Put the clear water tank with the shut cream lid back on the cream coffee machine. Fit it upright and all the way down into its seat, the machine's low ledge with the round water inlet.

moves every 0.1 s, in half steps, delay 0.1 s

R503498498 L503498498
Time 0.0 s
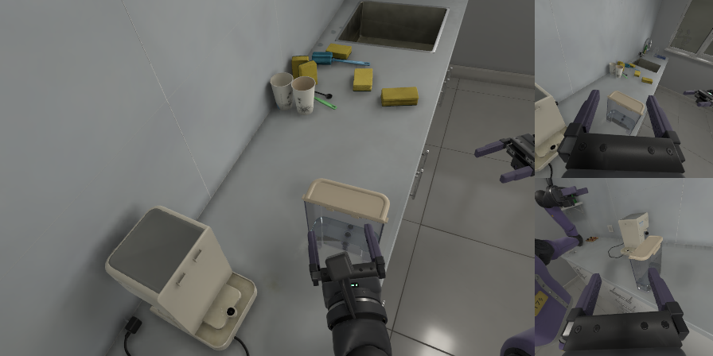C551 R589650365403507477478511597068e649684336 L509616315497507600600495504068e495664258

L511498502495504504500
L524496510488512507500
L539502523480520507500
L552512537473528507500
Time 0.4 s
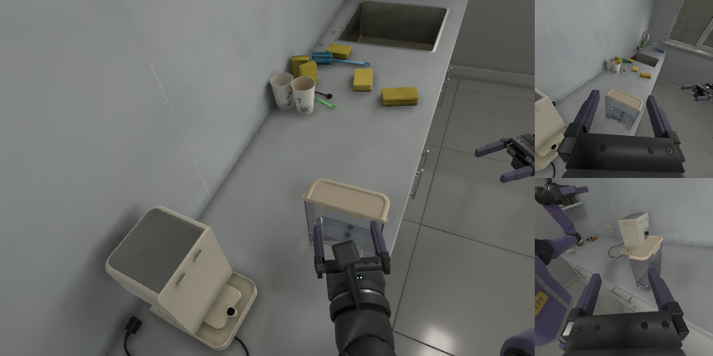C551 R589650365403507477478511597068e649684336 L513616317503514599600498498068e494661256

L562528544471538501500
L567544545471546491500
L565556542479548481500
L562564534490548473500
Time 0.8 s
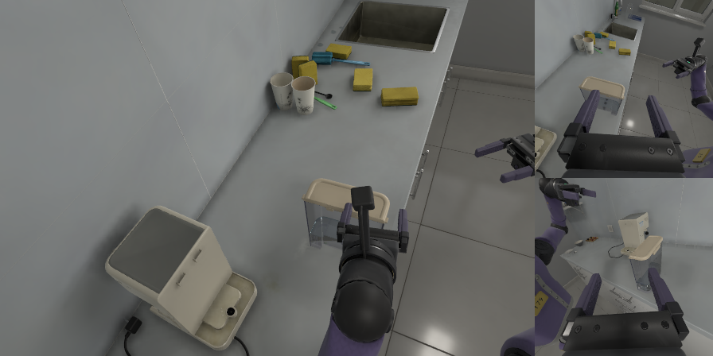C551 R589650365403507477478511597068e649684336 L526623328532534589595492469068e497644244

L559572526498546467500
L556578519508544464500
L557582510517538465500e490578524
L557584503524528468500e499604523
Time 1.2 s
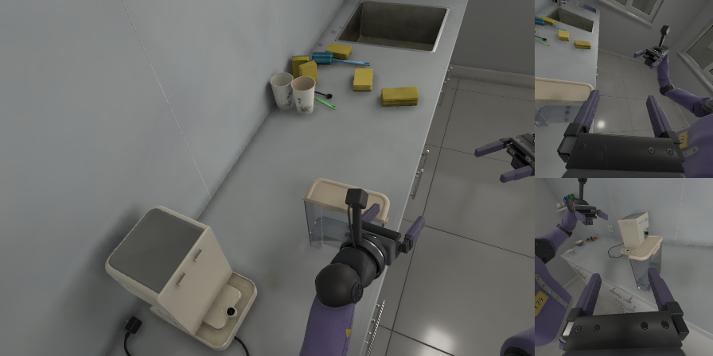C551 R589650365403507477478511597068e649684336 L539640334566520572574472439068e495649248

R502500496 L558584498527518473500
L560580498528508477500
L560578504528496484500
L556580509527486490500
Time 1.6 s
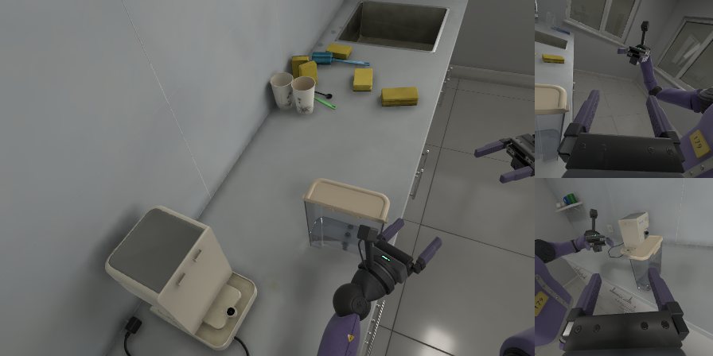C551 R589650365403507477478511597068e649684336 L551658336575491566562473426068e498674252

L551582515524474495500
L543584525516464501500
L535588534505456504500
L524592540496450505500e534530520
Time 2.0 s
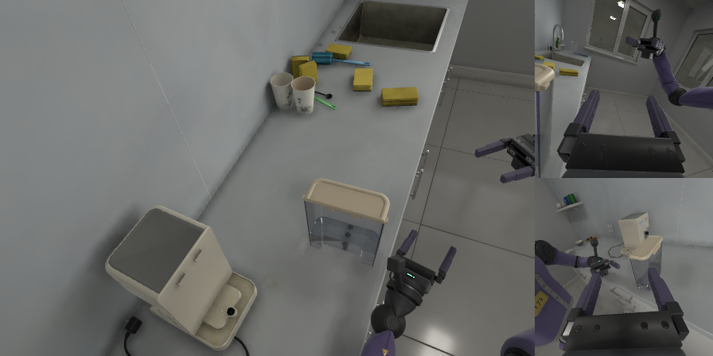C551 R589650365403507477478511597068e649684336 L562677341558478579577482439068e513696252

L515592544488446504500e524522537
L507596547480446503500e535530544
L501594549473448500500e551536547
L499590550466450498500
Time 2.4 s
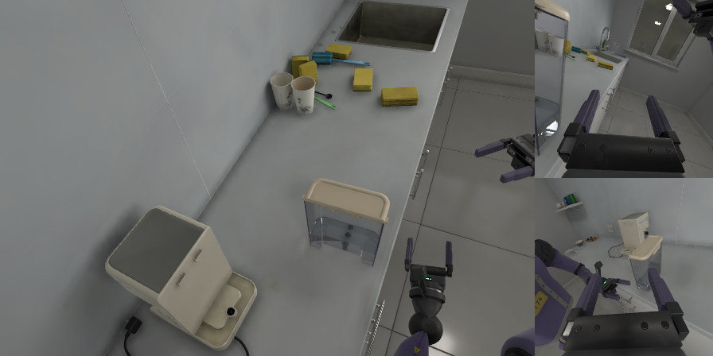C551 R589650365403507477478511597068e649684336 L566697351522488597595479475068e522703257

L495584551460454497500
L492576550457460499500
L486564545454462501500
L481552539450466507500
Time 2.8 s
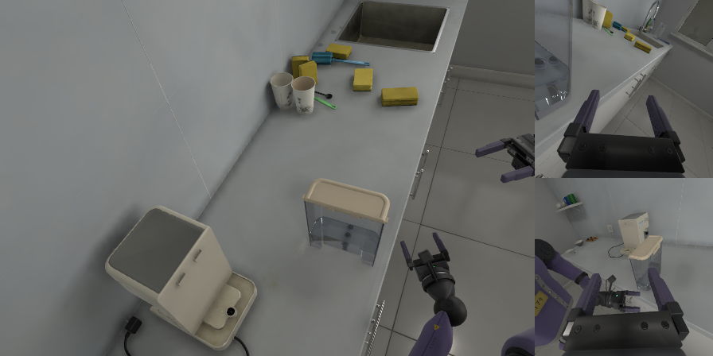C551 R589650365403507477478511597068e649684336 L566715363489516598596477514068e537710268

L478538528454472511500
L477522517461478514500
L481510509468482511500
L486504505479486508500
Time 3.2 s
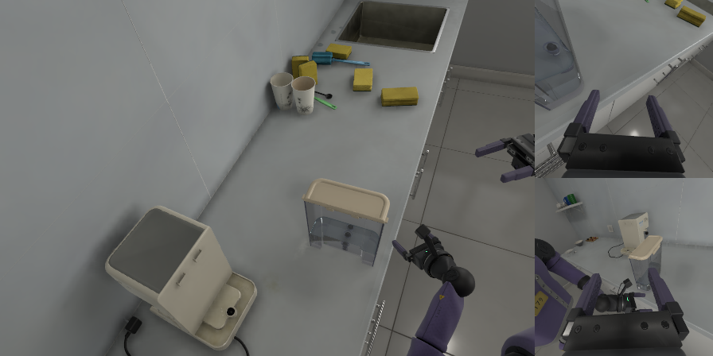C551 R589650365403507477478511597068e649684336 L562722369468544584592494538068e545709281

R499498496 L491500501488492507500
hold
L496498498
hold
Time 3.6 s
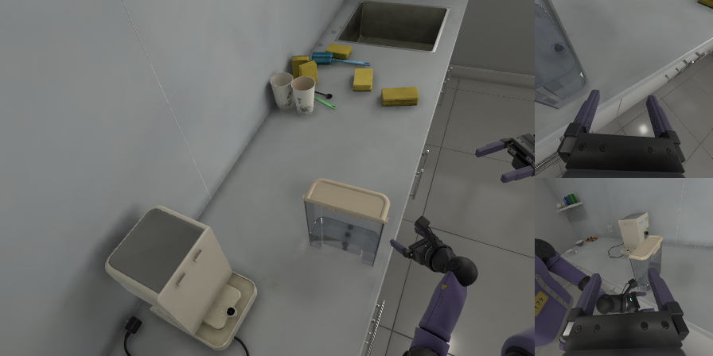C551 R589650365403507477478511597068e649684336 L560723369462550578590501543068e548708285

L498498497
hold
L496498501
L485498516
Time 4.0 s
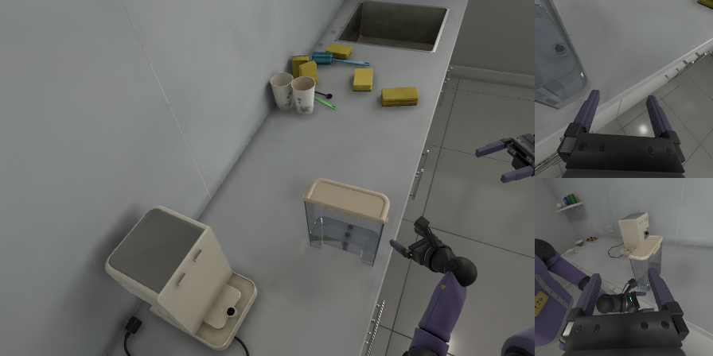C551 R589650365403507477478511597068e649684336 L560723369462550578590500543068e548708285

L475498530500498497500
L470498534500496497500
L470498530
L474498519
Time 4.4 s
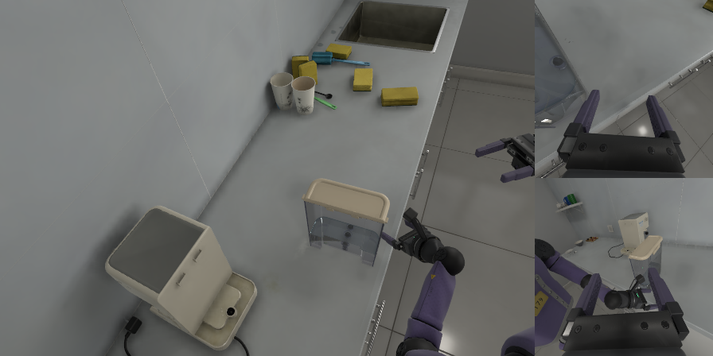C551 R589650365403507477478511597068e649684336 L555723376461550577589500545068e547706289

L478496507
L484498492
L490498480500498500500
L490498465
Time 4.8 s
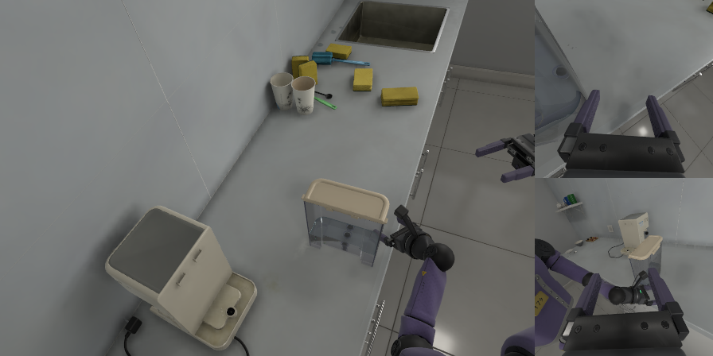C551 R590650365403507477478511597068e649684336 L551722377461550577589499545067e545705290

L483498456
L475500446500498500500
L468500439500496500500
L464500440
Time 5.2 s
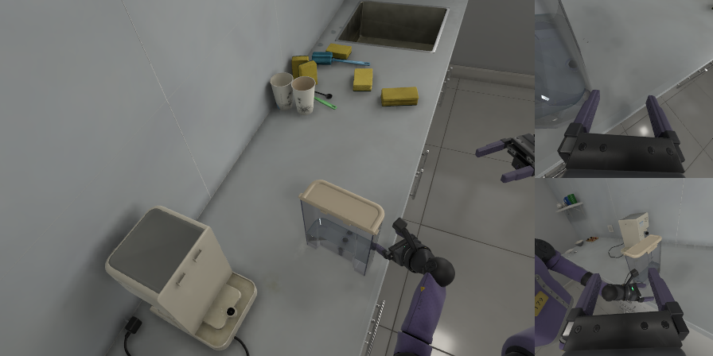C551 R589650365403507477478511597068e649684336 L547722367460550577589500546067e541707283

L459500443500496500500
L454500447
L452500451500496500500
L450500455
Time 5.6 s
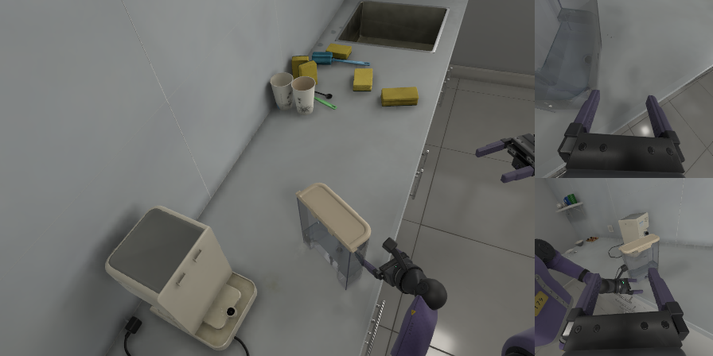C551 R590650365403507477478511597068e649684336 L538722355459550576588499548067e533708271

L451500459501498502500
L447500465501496502500e470486462
L445500468500496500500e471484467
L443500472e467478472
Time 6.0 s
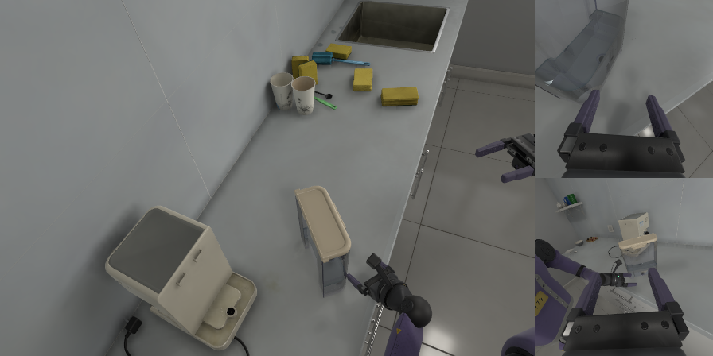C551 R589650365403507477478511597068e649684336 L527722347457550575587500550067e525705262

L439500478500496500500
L437500482
L439502488500498500500
L441502494500498500500
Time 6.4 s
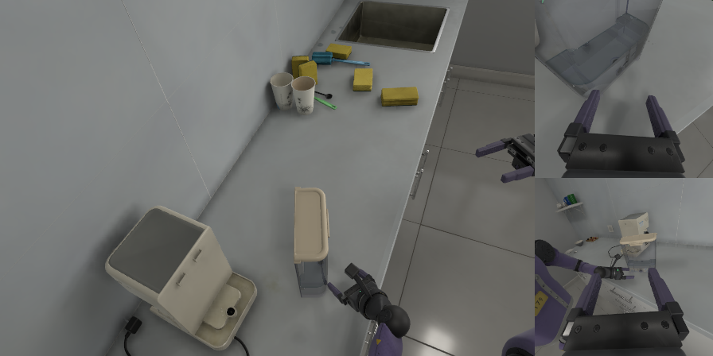C551 R589650365403507477478511597068e649684336 L515722343456550575586500551067e517700255

L448500496
L460500499500498500500
L474498499500496500500
L497490492504494502500
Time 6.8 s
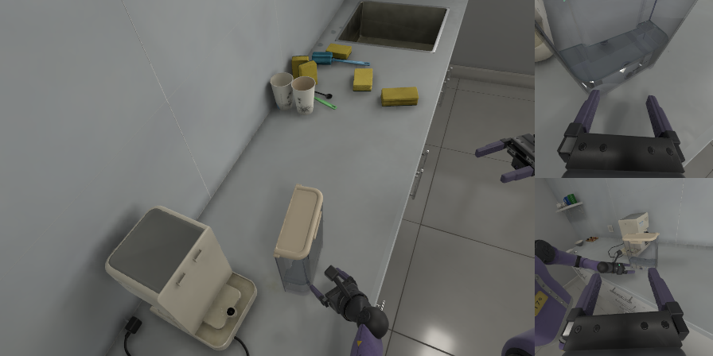C551 R589650365403507477478511597068e649684336 L505723342454550574585500553068e512695253

L517482485508490507500
L527472480508486511500
L532460479509482513500
L527448486513478515500
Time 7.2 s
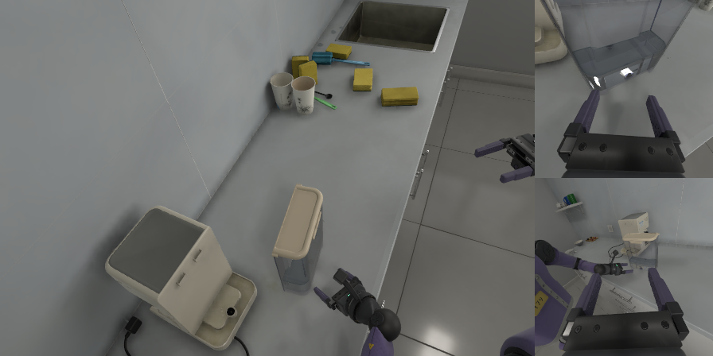C551 R589650365403507477478511597068e649684336 L508718339445543572580502560068e515697252

L519438496515476517500
L512430503515474517500
L510426507515474517500
L510426507515476517500
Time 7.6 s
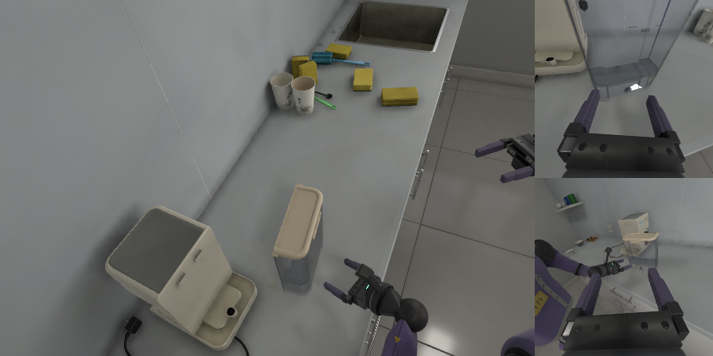C551 R589650365403507477478511597068e649684336 L512704339428529563567504574068e523704258

L510426507515476517500
L508426507516476518500
L503432508515476517500
L495448511513478515500
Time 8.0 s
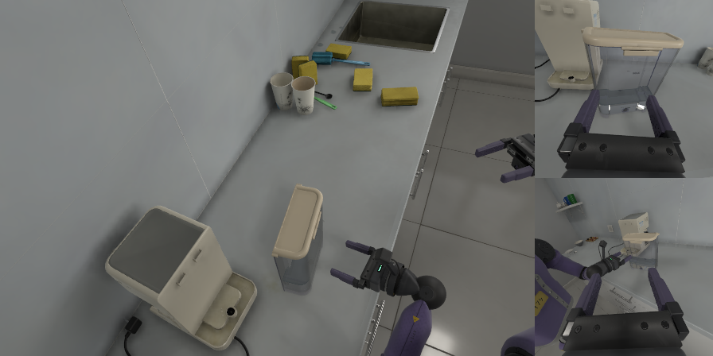C551 R589650365403507477478511597068e649684336 L514688341415512551551502586068e529707271

L487464512509482513500
L483480510507488510500
L485490506506492505500
L491494501
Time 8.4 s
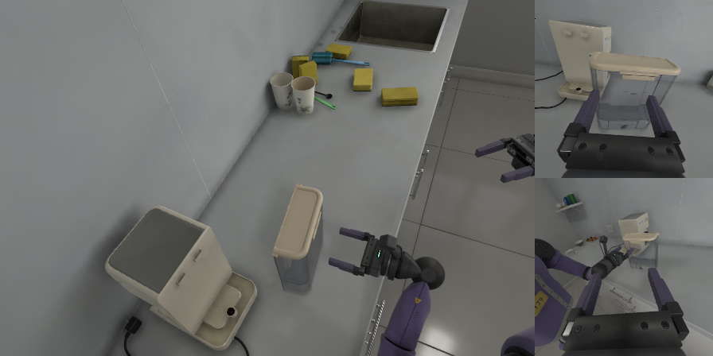C551 R589650365403507477478511597068e649684336 L511681344408502540540500592068e531705280

L497498500501500502500
hold
hold
hold
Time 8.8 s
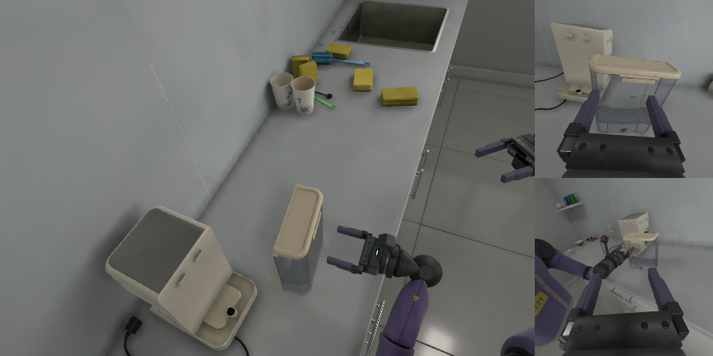C551 R589650365403507477478511597068e649684336 L511681345408500539539500592068e531705281

hold
L499498496
hold
hold
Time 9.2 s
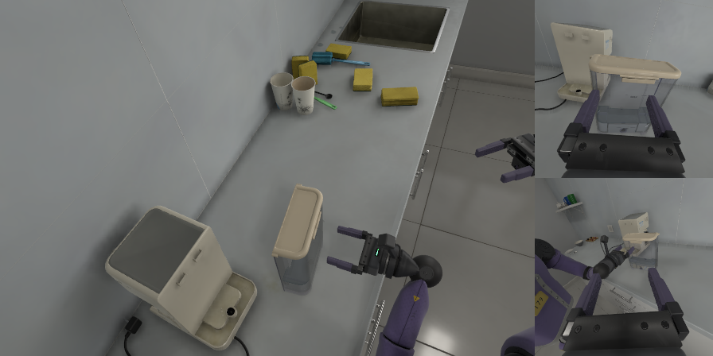C551 R589650365403507477478511597068e649684336 L511681344408500539539500592068e531705281

hold
L497500510500496500500
L494500522500492500500
L490498530500492500500
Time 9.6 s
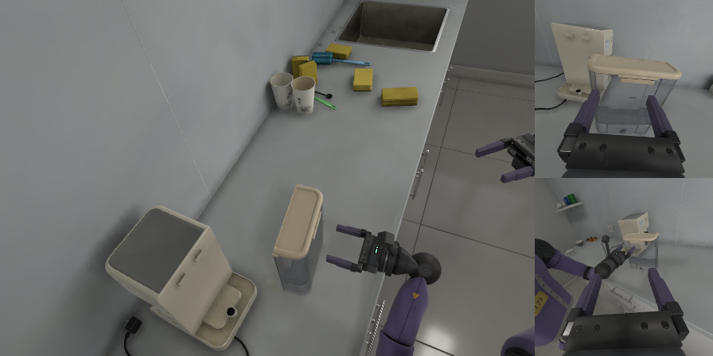C551 R589650365403507477478511597068e649684336 L510681346407500537537500593068e532705282

L487498529500492500500
L483500525500494500500
L481500519500496500500
L480498510
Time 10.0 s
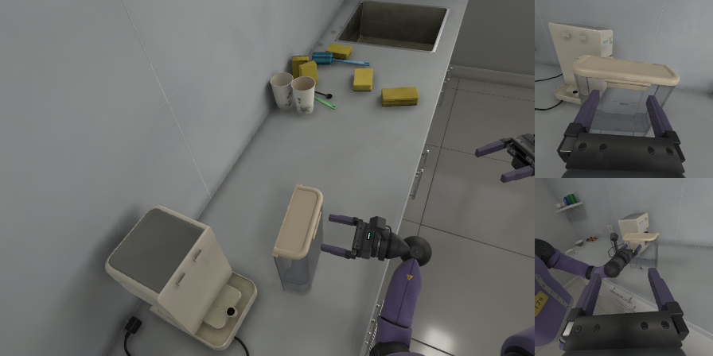C551 R589650365403507477478511597068e649684336 L507681353405500532532500595068e533703288

L481498504
L484498502
L488498501
L490498500
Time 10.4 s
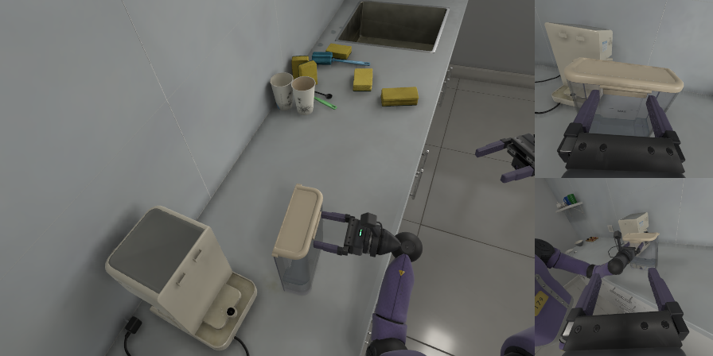C551 R589650365403507477478511597068e649684336 L503681355405500532532500595068e532701290

hold
L498500497
L498500497502500499480
hold
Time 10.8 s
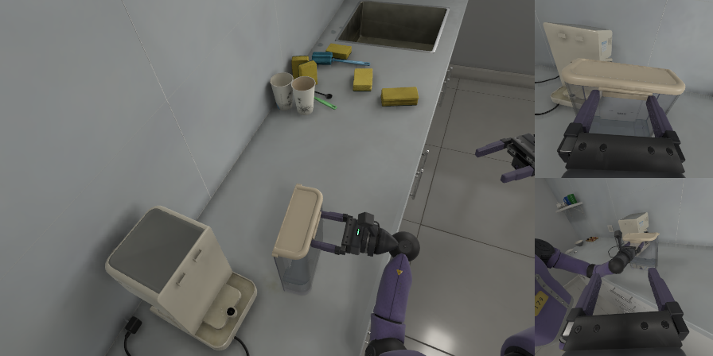C551 R589650365403507477478511597068e649684336 L502681355405500532532500595068e531701290

L499498498500500500500
hold
hold
L498494497
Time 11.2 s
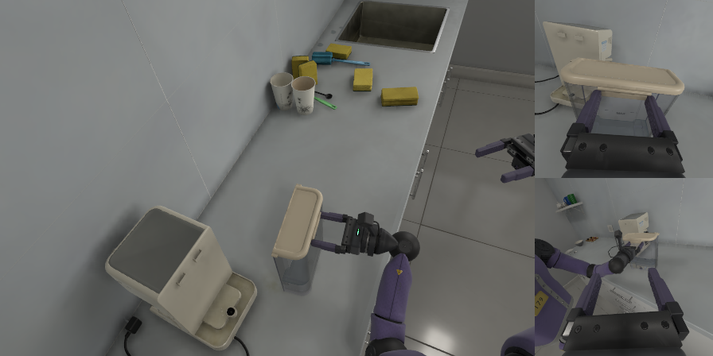C551 R589650365403507477478511597068e649684336 L502681355405500532532500595064e532701290

L499490496
L502484496500500500500
L504480495500500500500
L502478496502500499500
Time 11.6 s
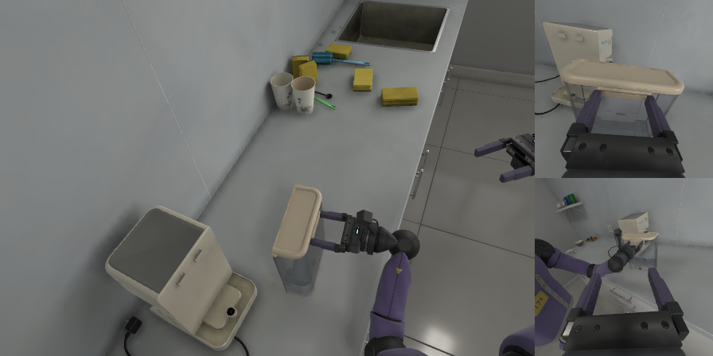C551 R589650365403507477478511597068e649684336 L502679355405503532532500595064e532701290

L502480496502500499500
L500482497499500498500
L500484497500500500500
hold
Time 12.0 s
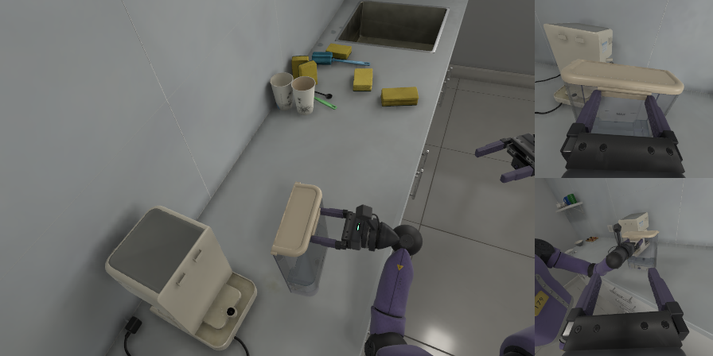C551 R589650365403507477478511597068e649684336 L502676355405506531532501595064e532700292

hold
L500496497501500502500
hold
L499494496
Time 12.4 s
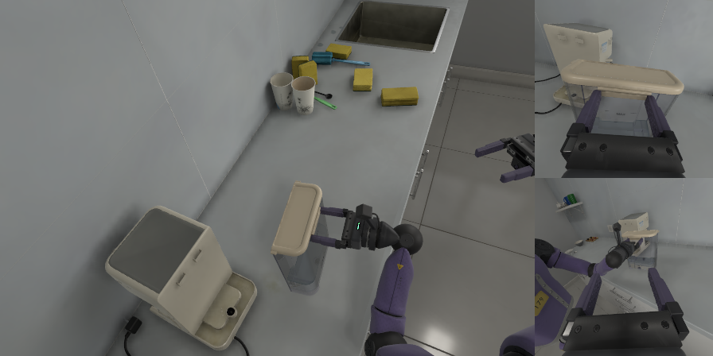C551 R589650365403507477478511597068e649684336 L502676355405506532532500595064e532699293

L494488492501500504500
L489484488501502504500
L479476481
L468468474501502502500
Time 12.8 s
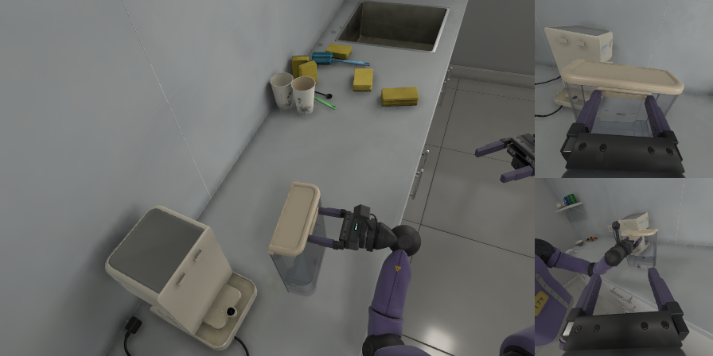C551 R589650365403507477478511597068e649684336 L500674354406506533533500594064e531699292

L454464467502504503500
L443462462502506503500
L431468454501506502500
L424474447501508504500
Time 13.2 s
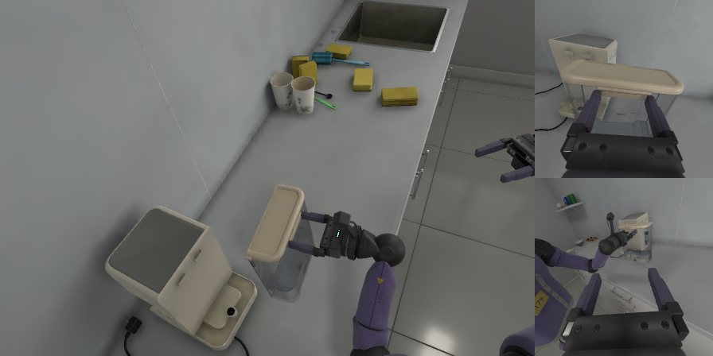C551 R589650365403507477478511597068e649684336 L489667347407507537537500593064e523698287

L422484443501510504500
L422492441500508503500e462488424
L431496439500506503500e473488426
L440498442500506503500e481486430
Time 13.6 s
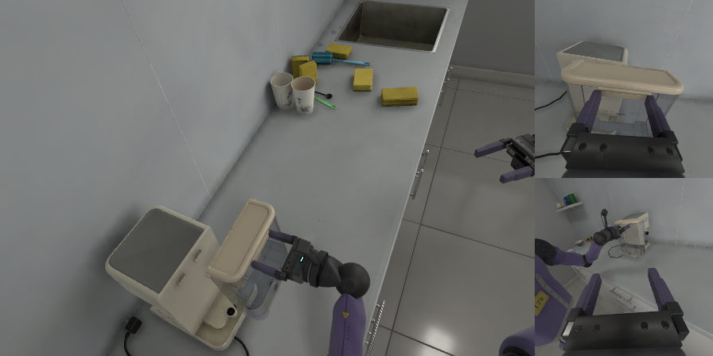C551 R589650365403507477478511597068e649684336 L471665335411506545545499589064e513695270

L454500447500504503500
L463504450500502503500
L471506457
L478504464
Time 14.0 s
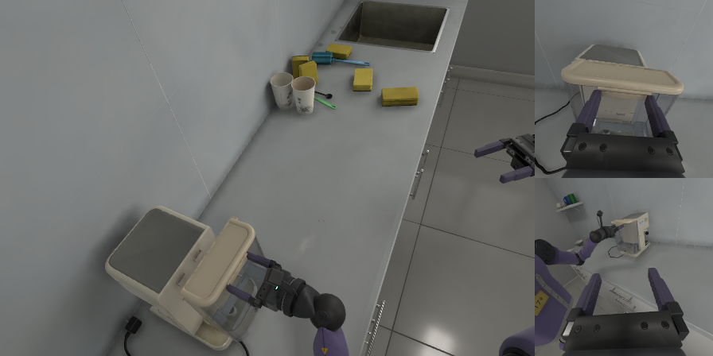C551 R589650365403507477478511597068e649684336 L461666324413505549549500587064e510693255

L487502472
L494498482
L499496491501500502500
hold
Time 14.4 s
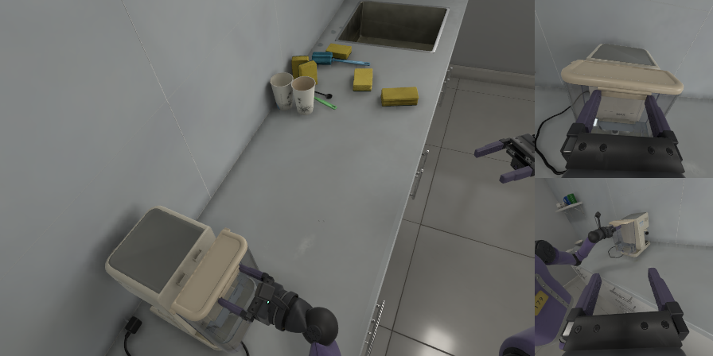C551 R589650365403507477478511597068e649684336 L458667319412506548548500588064e511692249

hold
hold
hold
hold
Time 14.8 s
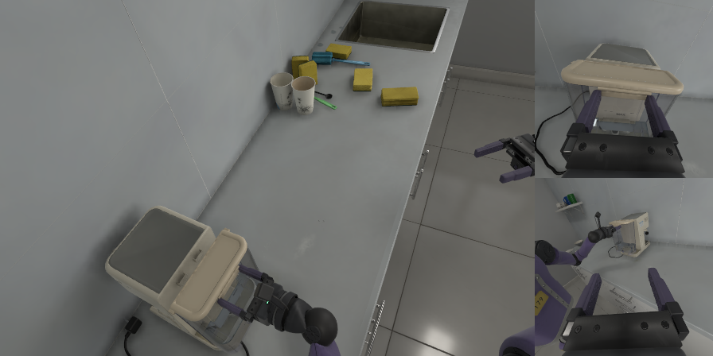C551 R589650365403507477478511597068e649684336 L458667319412506548548500588064e511692249

L508492497
hold
hold
hold
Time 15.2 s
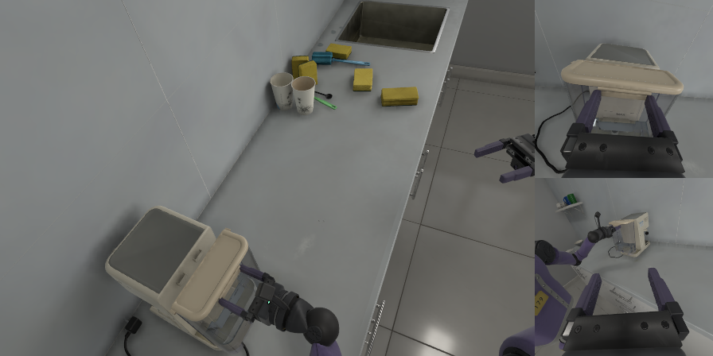C551 R589650365403507477478511597068e649684336 L458667319412506548548500588064e511692249

hold
L499496498502500503500
L497496500504500505500
L495498504502500506500
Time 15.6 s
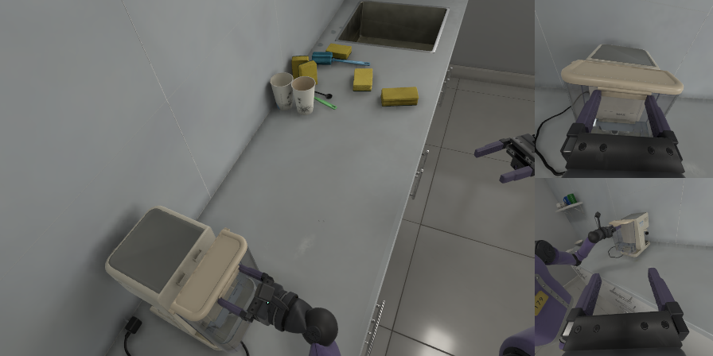C551 R589650365403507477478511597068e649684336 L457667319412505548548500588064e511693249

L491500504502500506500
L488498507505500506500
L486498505506500508500
L488500504504500509500
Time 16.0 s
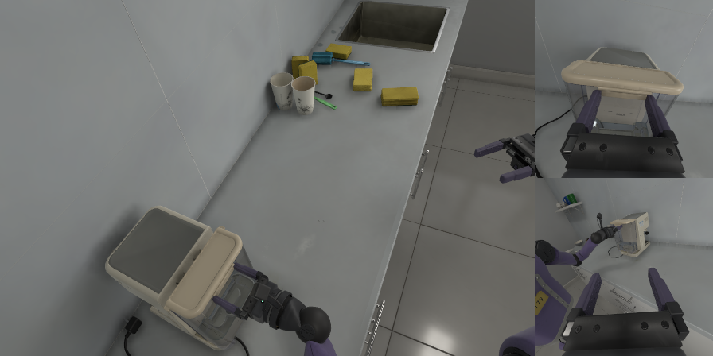C551 R589650365403507477478511597068e649684336 L454668321412500548548500588064e511693250

L491500504503500508500
L494498505
L495498504504500505500
L496496501
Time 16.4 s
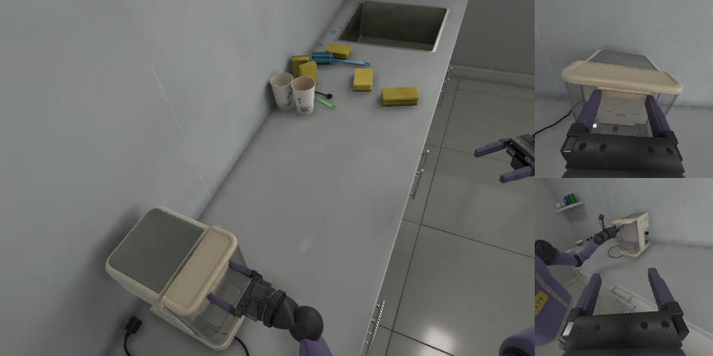C551 R589650365403507477478511597068e649684336 L451669323412496548548500588064e512694251

hold
hold
L503494498
hold
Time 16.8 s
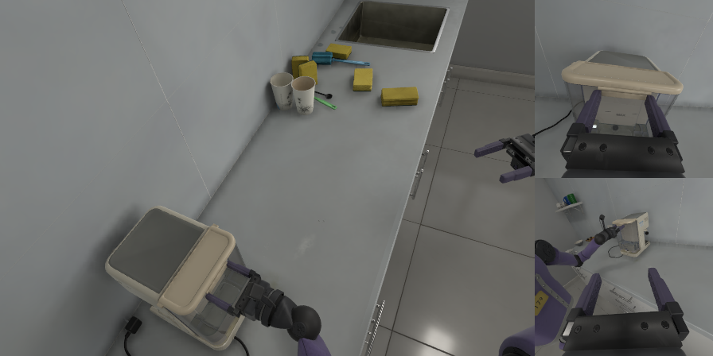C551 R589650365403507477478511597068e649684336 L451669323412495548548500588064e512694252

hold
hold
L502494499
L497494500
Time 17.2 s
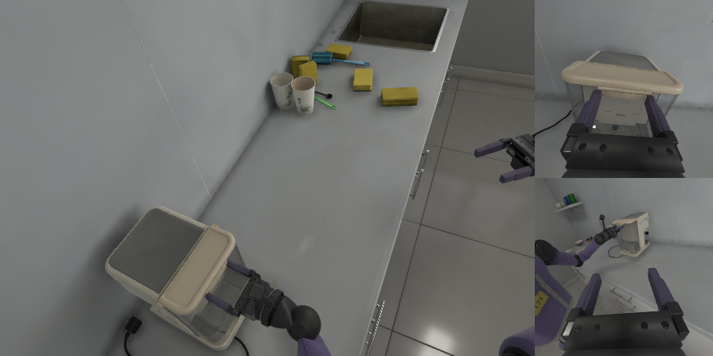C551 R589650365403507477478511597068e649684336 L451669323412495548548500588064e512694252

L496494501
L498494501502500506500
L500494500
L498496501504500505500
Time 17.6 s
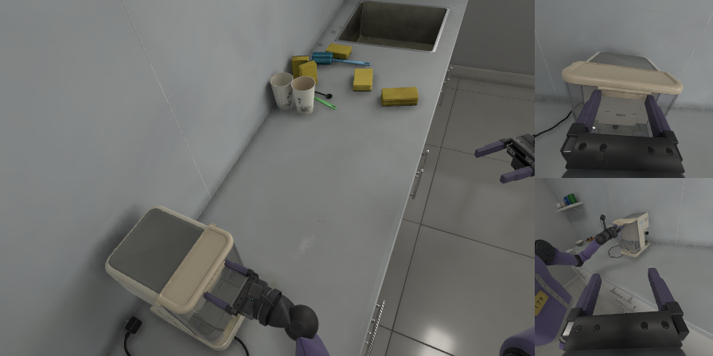C551 R589650365403507477478511597068e649684336 L450669324412494548548500588064e512694253

L497498500504500505500
L497498500502500506500
L499500498504500505500
L499502498504500505500
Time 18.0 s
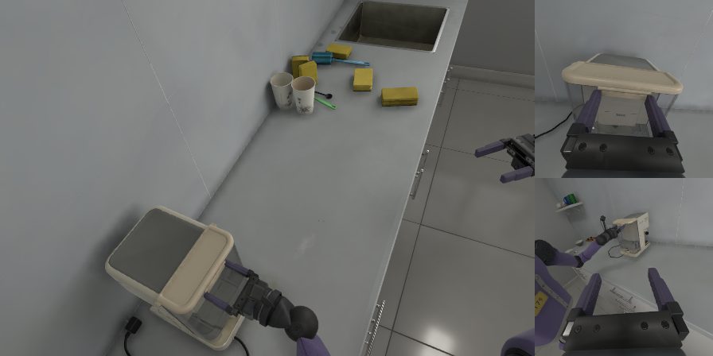C551 R589650365403507477478511597068e649684336 L450670324413491548548500588064e513695253

L500502500504500505500
L499502498
L499504498
L499506498
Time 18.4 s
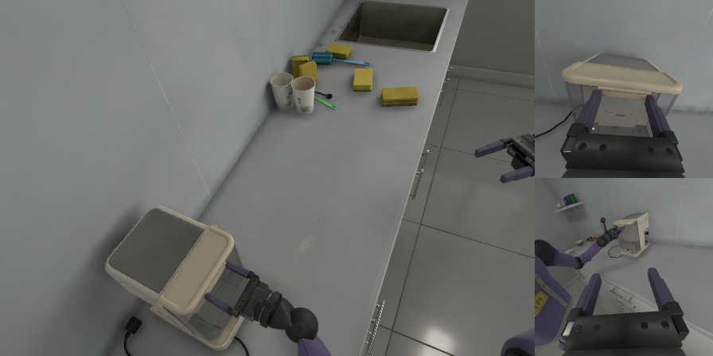C551 R589650365403507477478511597068e649684336 L450671324413488548548500588064e514697254

L500508497
L500506497
L502504499
hold
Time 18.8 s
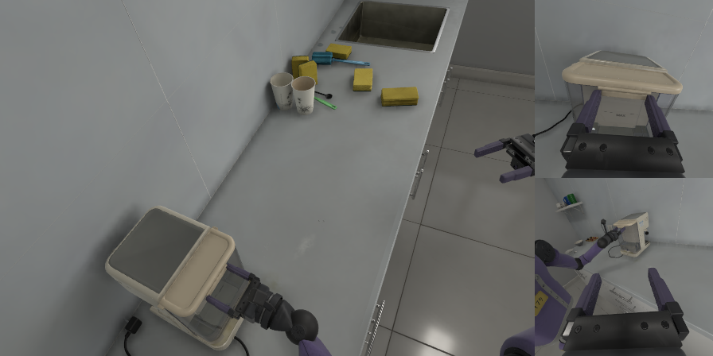C551 R589650365403507477478511597068e649684336 L450674323413488548548500588064e516698254

L502498499
hold
hold
L502496499502500503500
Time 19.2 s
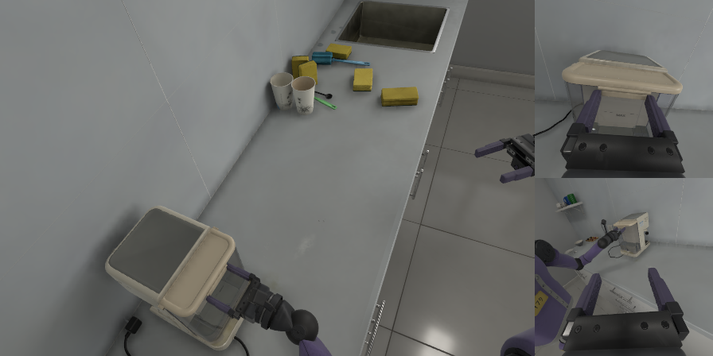C551 R589650365403507477478511597068e649684336 L450674324413488548548500588064e516698254

hold
L502496499501500502500
hold
L502498499499500498510
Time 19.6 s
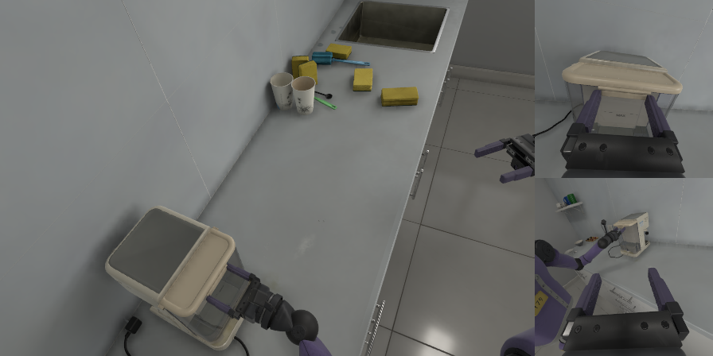C551 R589650365403507477478511597068e649684336 L450674324413488548548500588064e516698254

hold
hold
hold
L502498496
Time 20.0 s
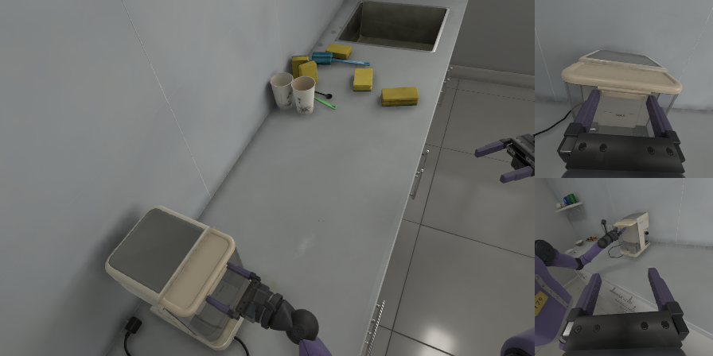C551 R589650365403507477478511597068e649684336 L450674324413489548548500588068e516698254

L505500494
L513500491
L524496485
L535492480
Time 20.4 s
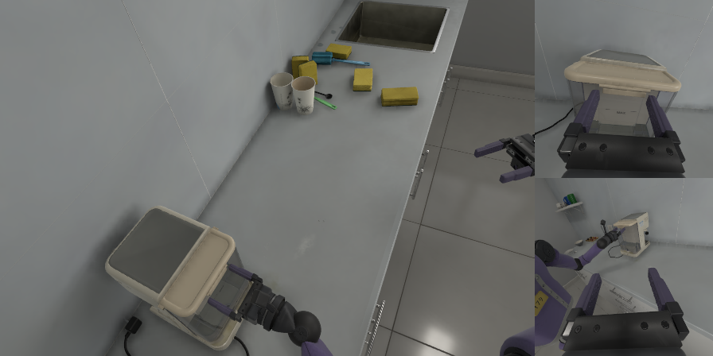C551 R589650365403507477478511597068e649684336 L452674322413489548548500588068e517699252

L544488475
L546486474
L539488479
L528490484
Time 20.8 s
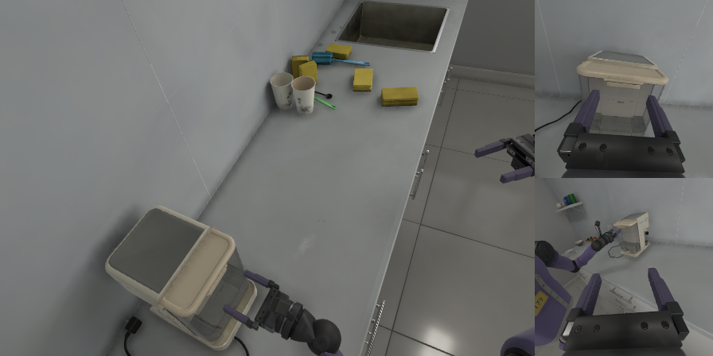C551 R589650365403507477478511597068e649684336 L460672318413489548548500588068e520700247

hold
hold
hold
L503498498
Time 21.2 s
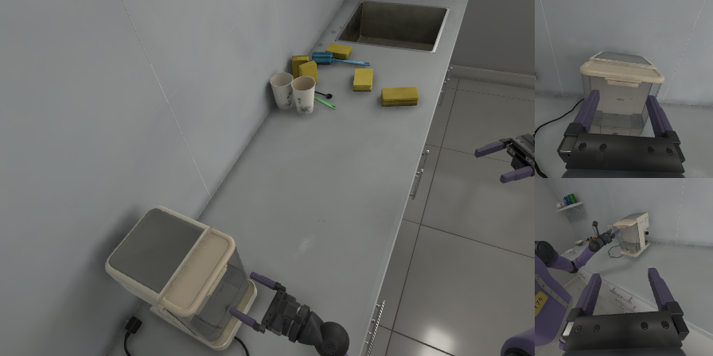C551 R589650365403507477478511597068e649684336 L463671316413489548548500588068e521700245

hold
hold
hold
L500498497
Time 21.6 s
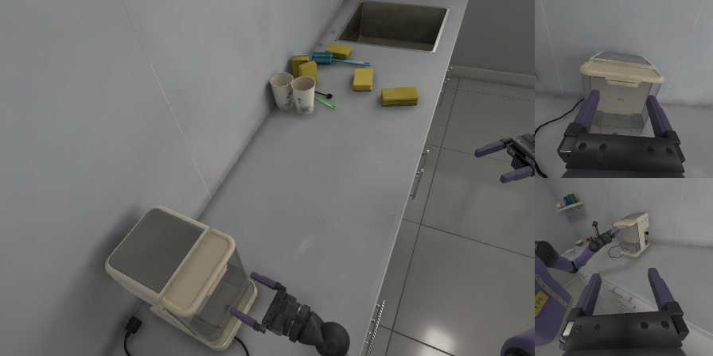C551 R589650365403507477478511597068e649684336 L463671316413489548548500588068e521700245

hold
hold
hold
hold
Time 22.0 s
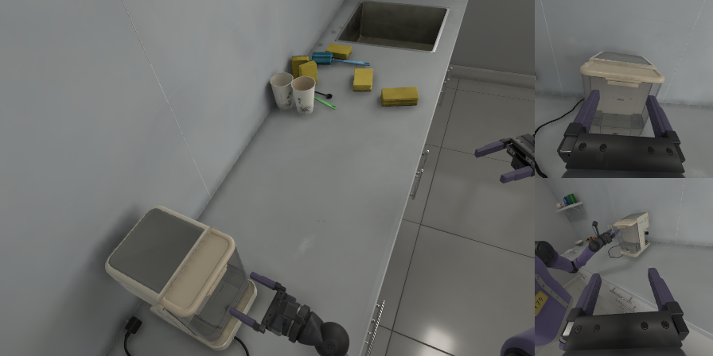C551 R589650365403507477478511597068e649684336 L463671316413489548548500588068e521700245

hold
hold
hold
hold
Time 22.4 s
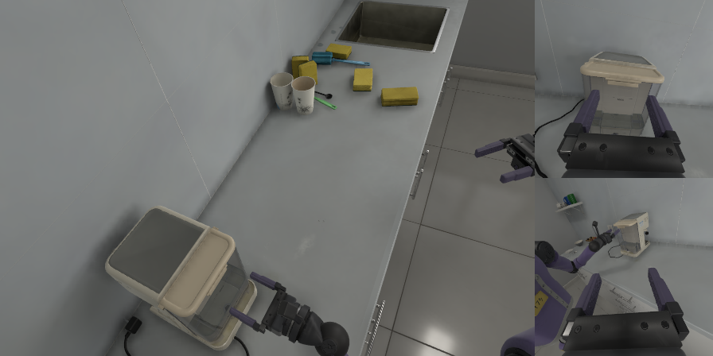C551 R589650365403507477478511597068e649684336 L463671316413489548548500588068e521700245

hold
hold
hold
hold
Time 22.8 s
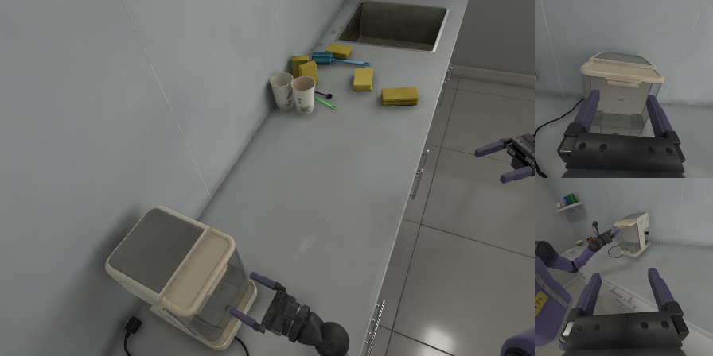C551 R589650365403507477478511597068e649684336 L463671316413489548548500588068e521700245

done
